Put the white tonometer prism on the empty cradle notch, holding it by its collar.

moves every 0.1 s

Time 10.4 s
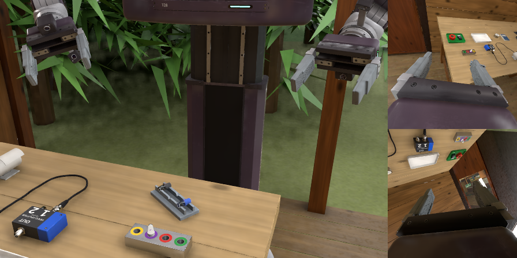C524 R434550421530542415595475521094e408457468 L551553397442542431423500564094e605466418

R500499501 L500499501
R500502501 L500502501
R500508501e500509500 L500508501e500509500
R500516500e500516500 L500515500e500516500
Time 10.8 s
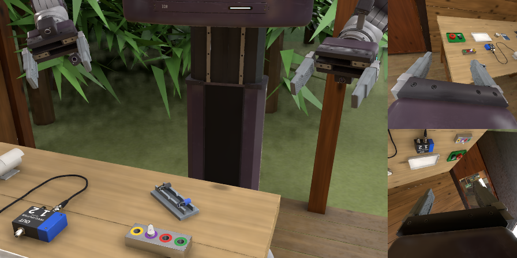C524 R433552421530542415595475521094e408459468 L551556397442542431423499564094e605468418

R500522500e499523499 L500522500e500523499
R500524500e498525499 L500524500e501526499
R500524501e499524500 L500524501e501525500
R500522501e500523501 L500523501e500523501
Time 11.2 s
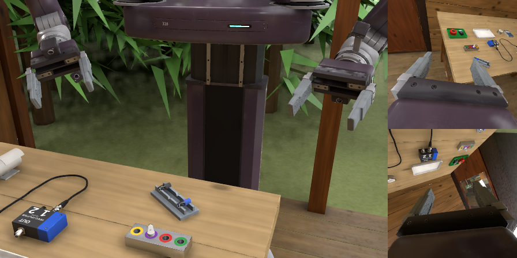C524 R433562421530542415595475521094e407469468 L550566397442542431423499564094e605478418

R500523501e500523500 L500523501e500523501
R500523501e501523500 L500523501e500523500
R500523501e501523500 L500523500e500523500
R500519500e501520501 L501520500e500520501
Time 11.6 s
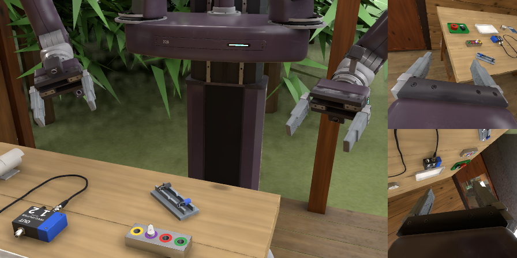C524 R433572421530542415595475521094e408479468 L550576397442542431423499564094e605488418

R500513500e502514501 L501513501e499512502
L500505501
hold
hold
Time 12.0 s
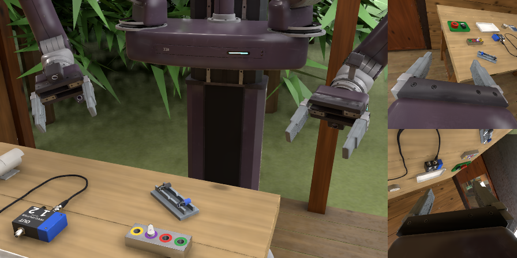C524 R433574421530542415595475521094e408482468 L551578397442542431423500564094e604491418

Re500501500 Le500501500
hold
R501500501500499501500
R502501499499497504500
R503502497499494508500
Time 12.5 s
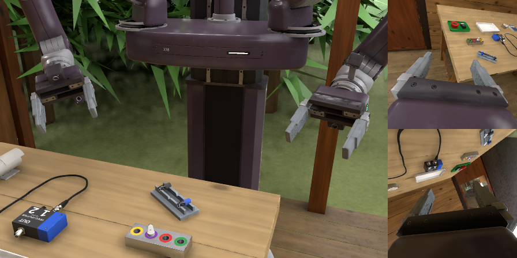C524 R434575420531543415595479524094e409482468 L551578397442542431423500564094e604491418

R504502494499491511500
R505502493499489513500
R505502492498488515500
R505503492498488515500
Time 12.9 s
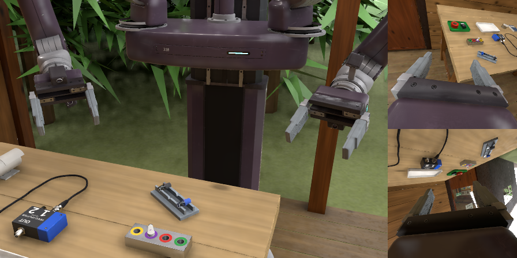C524 R436576417535548419592498539094e412480464 L551578397442542431423499564094e604491418

R505503492498488514500
R505502492498488514500
R506502492497487514500
R506502492497487514500
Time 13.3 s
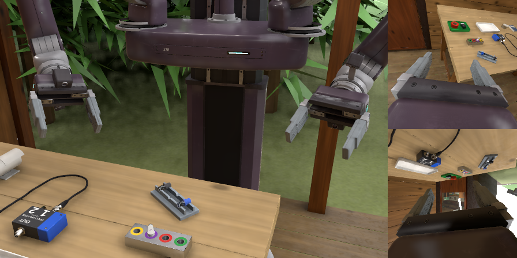C524 R438577413538552424584515553094e416478459 L551578397442542431423499564094e604491418

R506502492497487513500
R506502492497487513500
R506502491497487513500
R506502491497487513500
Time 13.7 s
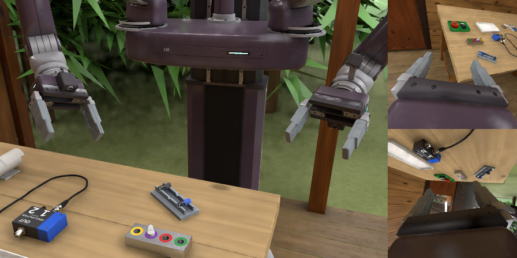C524 R441578409542558430565535568094e420477455 L551578397442542431423499564094e604491418

R506502491496487513500
R506502491496487513500
R506502491496486513500
R507502491496486513500
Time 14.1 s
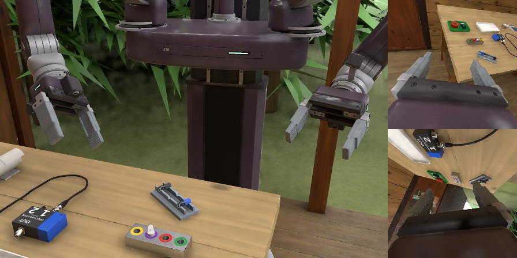C524 R444580404544562435543549576094e424476451 L551578397442542431423499564094e604491418

R507502490496486512500
R507502491496486512500
R507502491495486512500
R507502491495486511500
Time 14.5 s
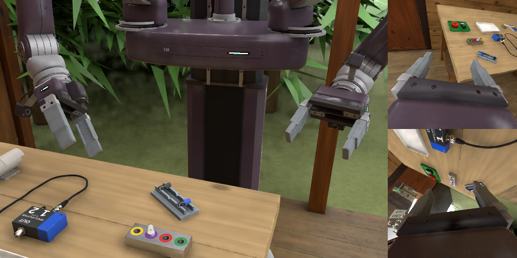C524 R447581400546566440517559579094e429476448 L551578397442542431423499564094e604491418

R507502490496486511500
R507502490496486512500
R508502490495486511500
R508502491495486511500
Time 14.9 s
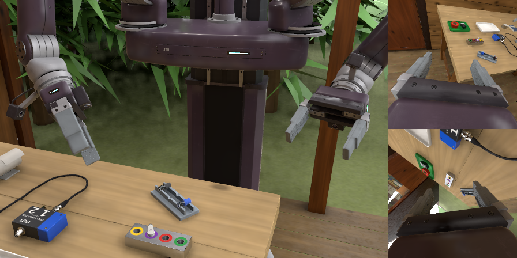C524 R450582395546570446491565576094e433476444 L551578397442542431423499564094e604491418

R508502491495486511500
R508502491494485511500
R508502491494485510500
R509502491495485510500
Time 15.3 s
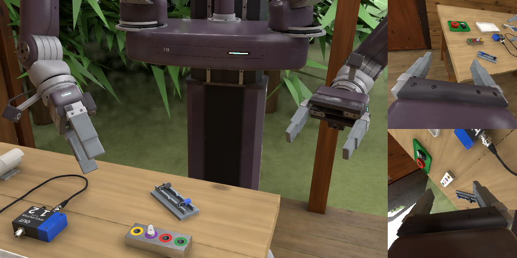C524 R453583392546573450468567567094e437476442 L551578397442542431423499564094e604491418

R509502490495485510500
R508503491495485511500
R508503491495485510500
R509502492495485510500
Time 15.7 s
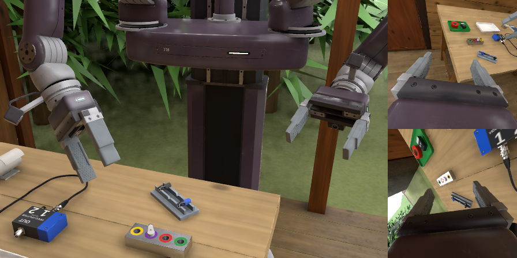C524 R458585387545577455442564551094e441477439 L551578397442542431423499564094e604491418

R509502492494485510500
R509502492494485510500
R509503492495485509500
R509503491495485509500
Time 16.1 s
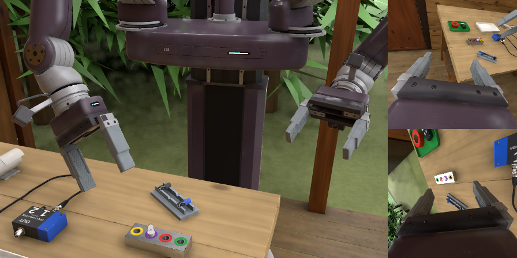C524 R462586383544580459424557531094e445478436 L551578397442542431423499564094e604491418

R509504492495485509500
R508503492494484510500
R509503493494484510500
R509503493495485509500
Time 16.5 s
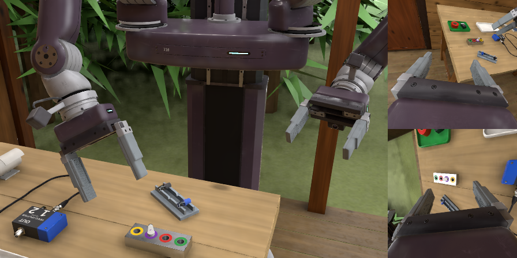C524 R466588379541583462412547508094e449479434 L551578397442542431423499564094e604491418

R509503493495485509500
R508503493495484509500
R508503493495484509500
R508504494495484508500
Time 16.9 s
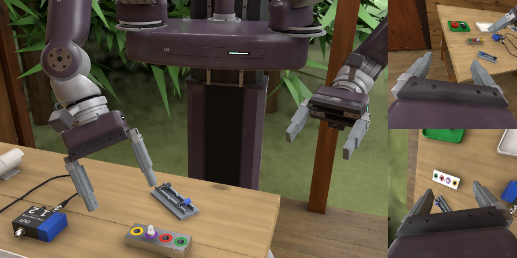C524 R469590376538586466407534484094e453481431 L551578397442542431423499564094e604491418

R509504494495485508500
R508504494495485509500
R508504495496484509500
R508503495496484508500
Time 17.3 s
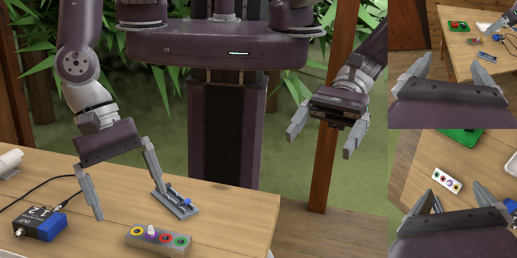C524 R473592373534588469410521461094e456483429 L551578397442542431423499564094e604491419

R508503495496485508500
R507504495496485508500
R507504495496485508500
R506504496496485508500
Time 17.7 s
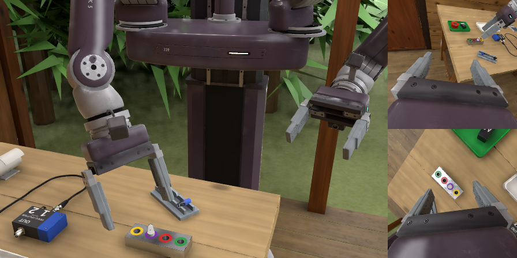C524 R476594371530591471419508442094e460485427 L551578397442542431423499564094e604491419

R506503497497487507500
R505502498497490505500
R503502499498493503500
R501501499499495502500
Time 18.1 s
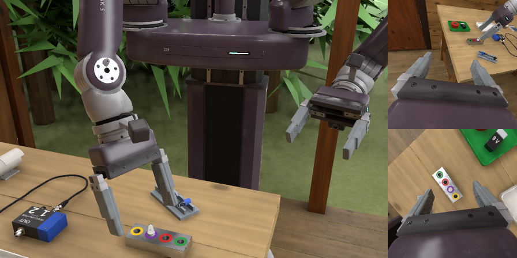C524 R478596369528592472428501431094e462486426 L551578397442542431423499564094e604491419

hold
R500499501
hold
hold
hold
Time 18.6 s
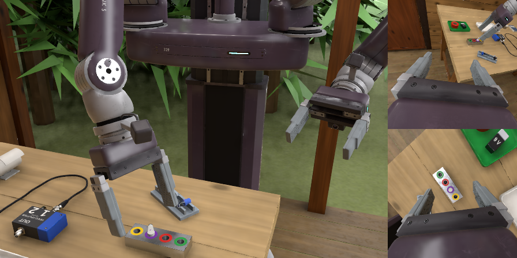C524 R479596369528592472429500430094e463486425 L551578397442542431423499564094e604491419

hold
R499499502
hold
hold
R500499501500499500460
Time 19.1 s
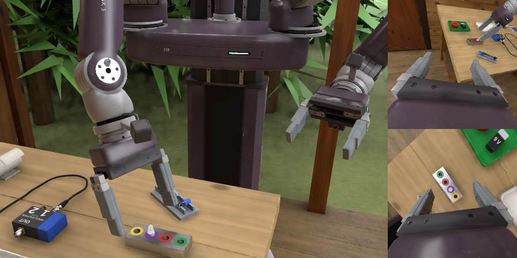C524 R479596370528592472429500430092e463486425 L551578397442542431423499564094e604491418

R503503501500499501460
R507508502500500500460
R507511502499501500472
R505512502499500500500
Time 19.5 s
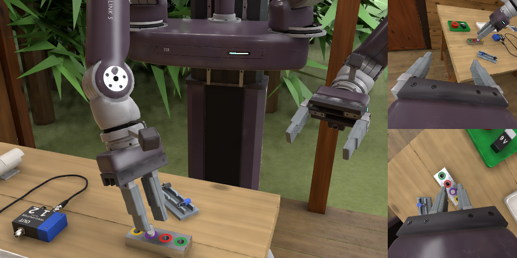C524 R481599370527592472429500430026e464488425 L551578396442542431423499564094e604491419

R502509501
R500506501
hold
hold
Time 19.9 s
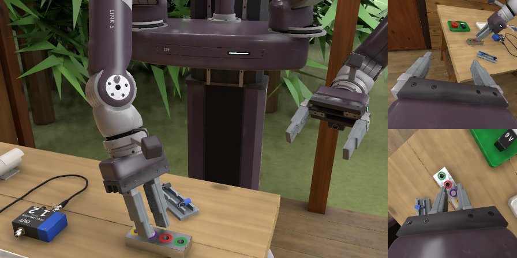C524 R481602370527592472429500429026e465491424 L551578397442542431423499564094e604491418

hold
R499501501500500500497
R499502501500500500496
R499502501
R499501501500500500497
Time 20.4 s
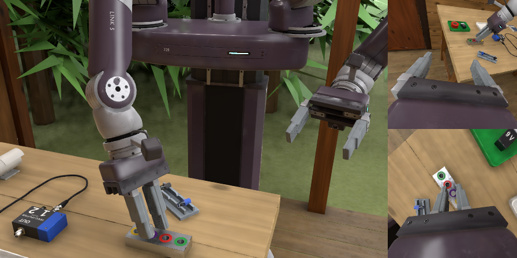C524 R481603370527592472429500429022e465492424 L551578397442542431423499564094e604491418

hold
R500499501
R500499501500500500497
hold
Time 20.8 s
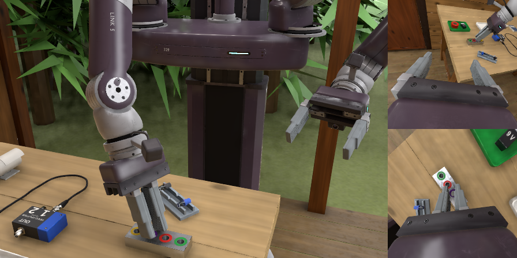C524 R481603370527592472429500429016e465492424 L551578397442542431423499564094e604491419

R499499501500500500497
hold
R499499501500500500497
hold
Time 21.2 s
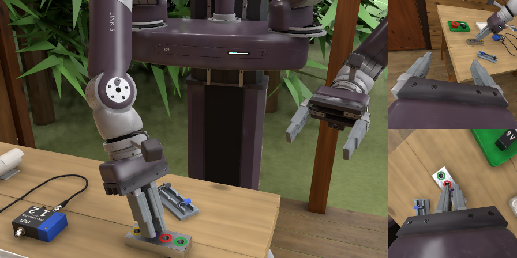C524 R481603370527592473429500429012e465492424 L551578397442542431423499564094e604491419

hold
R500497501
R500494501
R500492501499500500496
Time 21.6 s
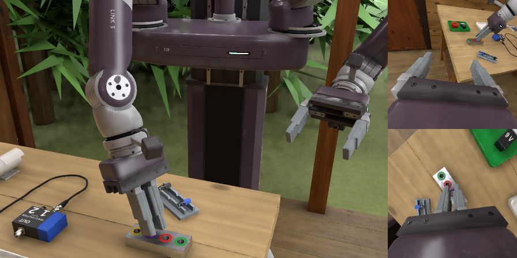C524 R481601370527592472429500429012e465491424 L551578397442542431423499564094e604491419

R499490501500499499509
R500489503502493498500
R501488504503486497500
R501489507504482495500
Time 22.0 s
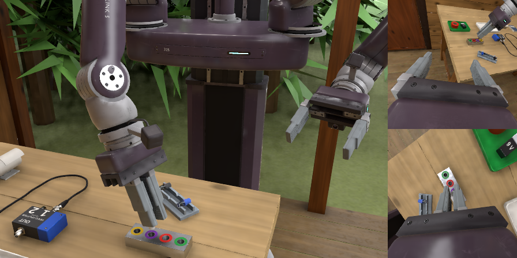C524 R482597371533592479439503421012e463488424 L551578397442542431423499564094e604491419

R501490508504481494500
R501492510504481494500
R501493511504481494500
R501494512503482493500
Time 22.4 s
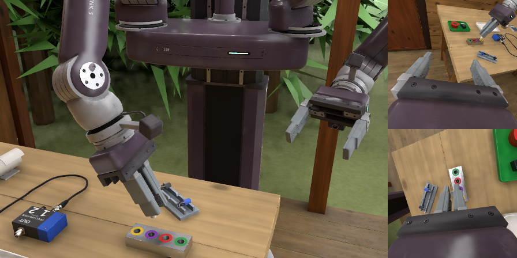C524 R482594374544589494463512408012e459489422 L551578397442542431423499564094e604491419

R502495513502482492500
R501495513502482491500
R501496514502482491500
R501498515502483490500
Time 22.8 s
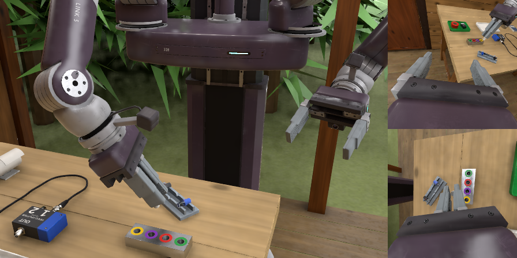C524 R483593380554583509490517402012e456492421 L551578397442542431423499564094e604491419

R501499515501483490500
R500499515501483489500
R501500515501484489500
R501500515501485489500
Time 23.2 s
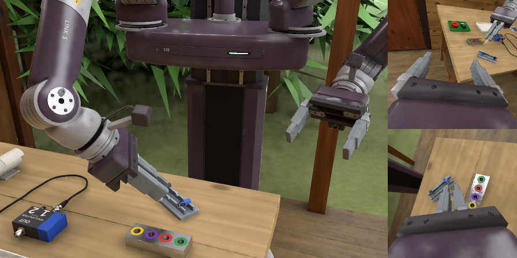C524 R484593385562574524516518403012e454499419 L551578397442542431423499564094e605491419

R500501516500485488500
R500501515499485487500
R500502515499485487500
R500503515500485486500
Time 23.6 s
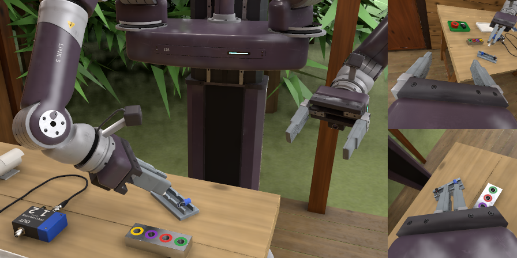C524 R484593391568563538540512409012e452507417 L551578397442542431423499564094e605491419

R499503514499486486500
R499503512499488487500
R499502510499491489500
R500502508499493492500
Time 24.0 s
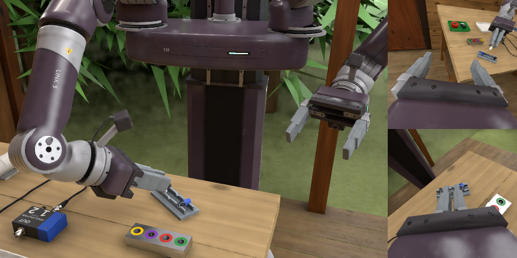C524 R483595396571551548555502417012e450517416 L551578397442542431423499564094e605491419

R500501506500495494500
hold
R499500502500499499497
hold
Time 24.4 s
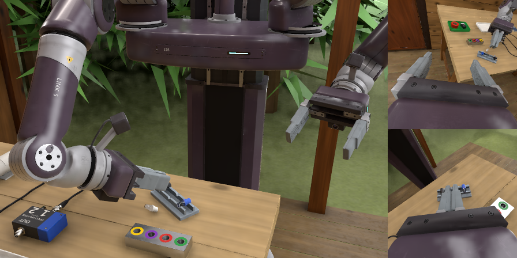C524 R483595397571548551558500419005e450520416 L551578397442542431423499564094e605491419

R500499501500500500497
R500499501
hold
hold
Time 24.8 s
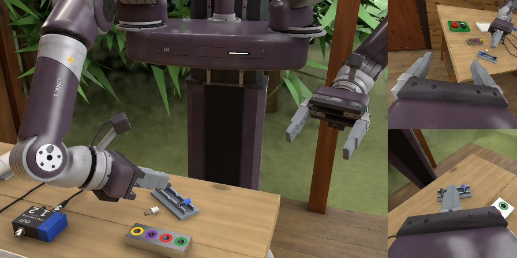C524 R484595397571548551558500419000e450520416 L551578397442542431423499564094e605491419

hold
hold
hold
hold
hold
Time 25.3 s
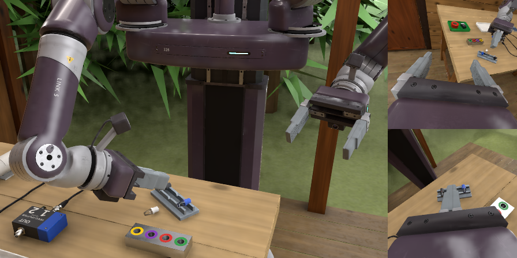C524 R484595397571549551558500419000e450520416 L551578397442542431423499564094e605491419

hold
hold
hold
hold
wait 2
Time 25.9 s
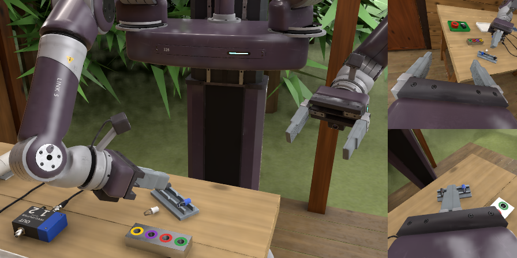C524 R484595397571549551558500419000e450520416 L551578397442542431423499564094e605491419

hold
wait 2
R498497501497500504540
R498495500494500508540
R497493499491499511540
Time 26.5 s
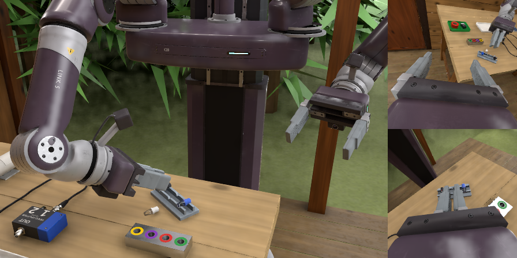C524 R483594396568554549558500419027e451515416 L551578396442542431423499564094e605491419

R496493499489499514523
R495495498489499515500
R496498498489500515500
R496502498489500515500
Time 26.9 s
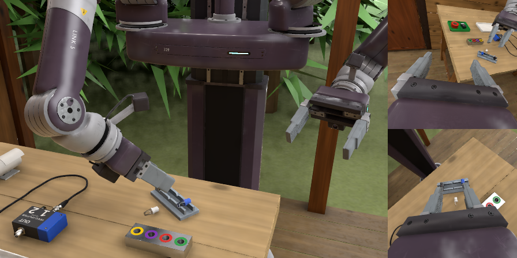C524 R482593395555574540559500419050e455500419 L551578397442542431423499564094e605491419

R495504498489499516500
R495506498490499514500
R497507499491500511500
R498506500494500508500
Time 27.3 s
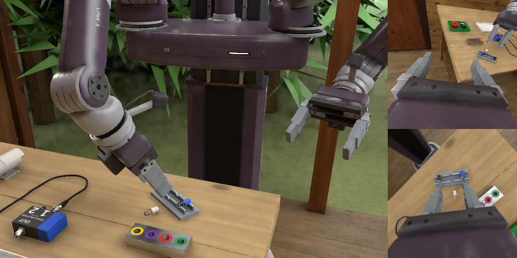C524 R481595394540587530559500419050e460492422 L551578397442542431423499564094e604491418

R498504500496500506500
R498502500
hold
hold
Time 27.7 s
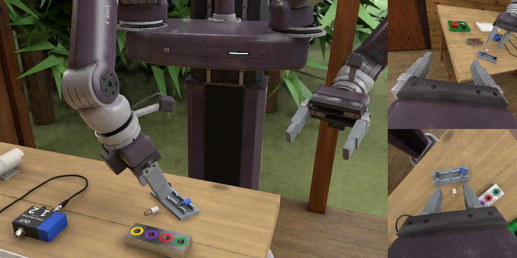C524 R480597394534591525559500419050e461491423 L551578397442542431423499564094e604491418

R500507501500499500476
R501515501
R500518501500499500500
R500516500
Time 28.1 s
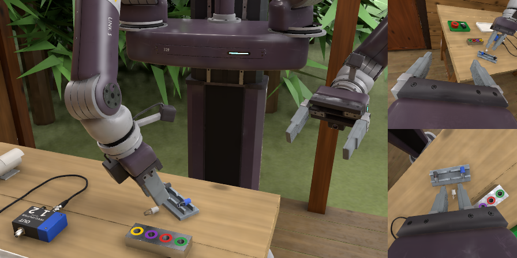C524 R480602394534590526560501420026e462495421 L551578397442542431423499564094e604491419

R500512501
R500508501
R499504501499500500500
hold
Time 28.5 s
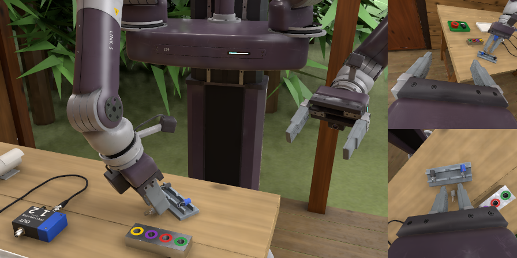C524 R481606394534591526560500420026e462499420 L551578397442542431423499564094e604491419

hold
hold
R499500502500500500497
R499501502500500500496
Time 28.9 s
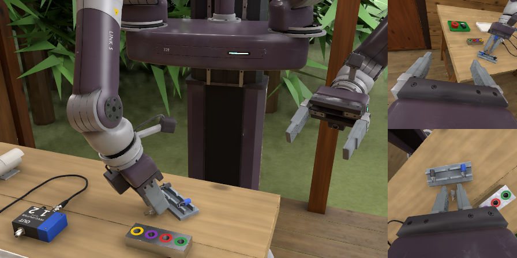C524 R480607394534591525560500420022e462499421 L551578397442542431423499564094e604491419

R500502501
R500501501500500500497
hold
hold
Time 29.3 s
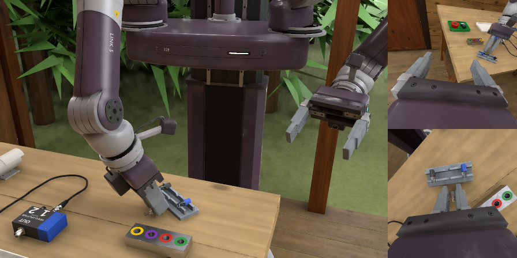C524 R480607394534591526560500420019e462499420 L551578397442542431423499564094e604491418

R499499501500500500497
hold
R499499501500500500497
hold
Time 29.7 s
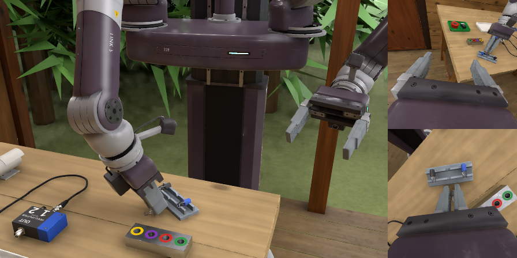C524 R480607394534591526560501420013e462500420 L551578397442542431423499564094e604491418

R500499501499500500497
hold
hold
R499497501
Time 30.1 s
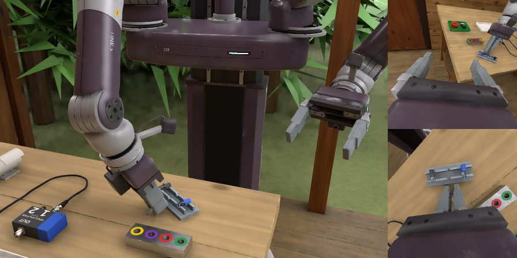C524 R481607394533591525560500420012e462499421 L551578397442542431423499564094e604491419

R499495501
R499492501
R500489502
R503479504
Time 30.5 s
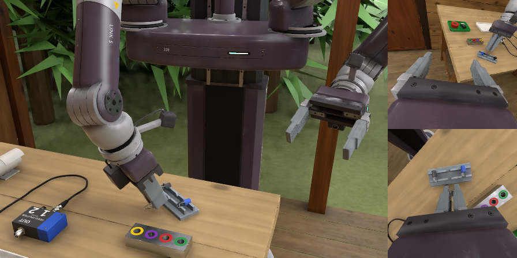C524 R481603394533591525560500420012e462497421 L551578396442542431423499564094e604491419

R506471506500501500500
R511476511
R514486514501502499500
R512497513
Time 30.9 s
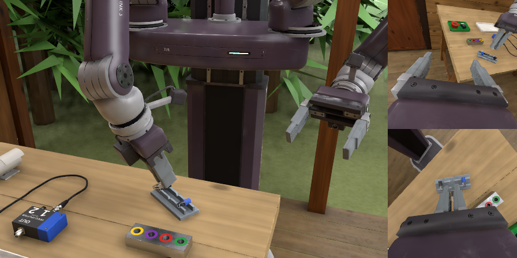C524 R486595399534591524558500419012e464488425 L551578397442542431423499564094e604491419

R508503508
R503504505500500500500
R501501503
hold
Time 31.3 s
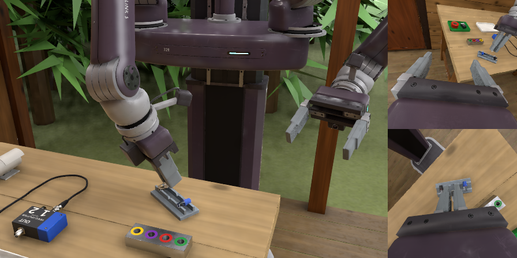C524 R487597400534591525558500419012e466488425 L551578396442542431423499564094e604491418

hold
R504505505
R509510508
R508512508
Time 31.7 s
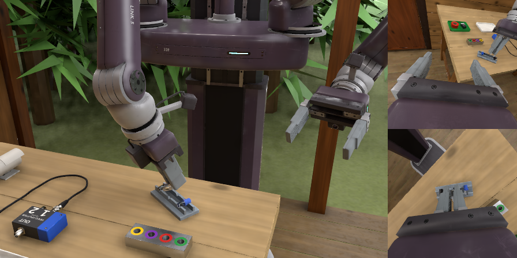C524 R490600402534591525558500419012e467489425 L551578397442542431423499564094e604491418

R504510505
R501508502
R500506501
R500504501
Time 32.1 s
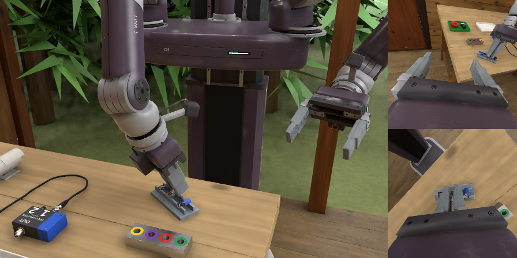C524 R490603402534591525558500419012e468492424 L551578397442542431423499564094e604491418

R500503501
R499502501
hold
hold
R499500501500500500510
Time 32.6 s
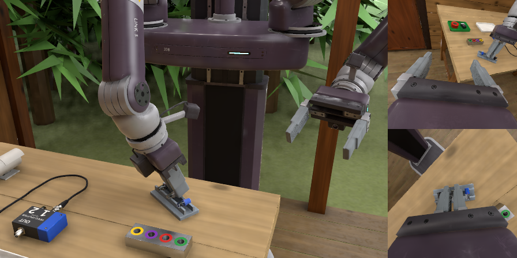C524 R490604402535591525558500419012e468493424 L551578397442542431423499564094e604491418

hold
hold
hold
R500496501
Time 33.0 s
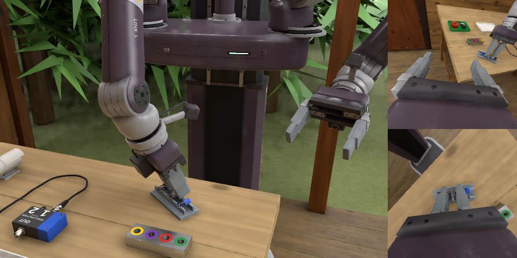C524 R490604402534591525558500419022e468493424 L551578397442542431423499564094e604491418

R499491501
R498484500
R496477499
R495471497500500500540
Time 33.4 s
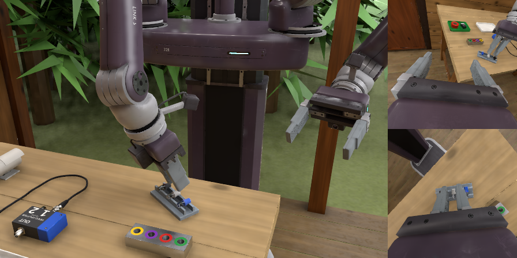C524 R490598402534591525558500419022e467488425 L551578397442542431423499564094e604491418

R493466496500500500540
R492466496500500500540
R493471497500500500510
R495480498
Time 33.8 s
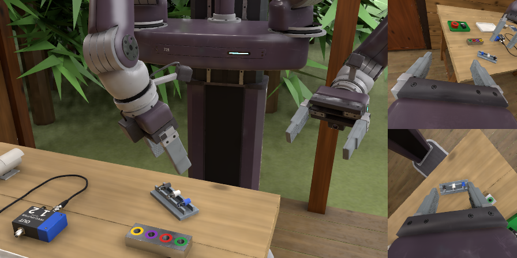C524 R487585400534591524558500418070e465478429 L551578397442542431423499564094e604491418

R498490499
hold
hold
hold
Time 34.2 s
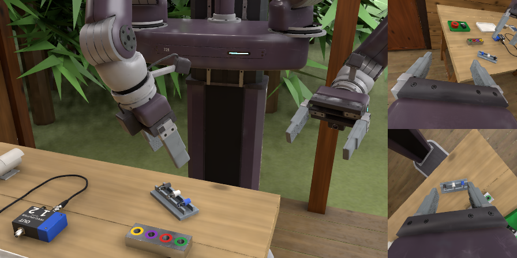C524 R487583399534591524558500418070e465477429 L551578396442542431423499564094e604491418

R499499502
hold
hold
hold
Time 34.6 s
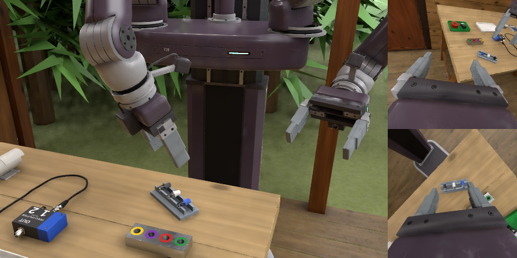C524 R487583400534591524558500418070e465477430 L551578397442542431423499564094e604491418

hold
hold
hold
hold
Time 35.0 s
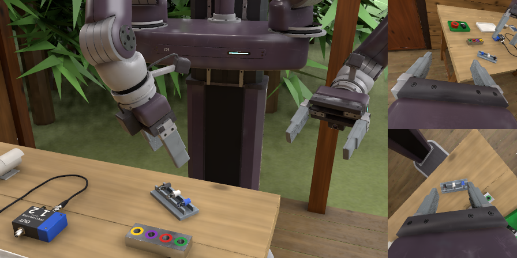C524 R487583400534591524558500418070e465477430 L551578397442542431423499564094e604491418

done
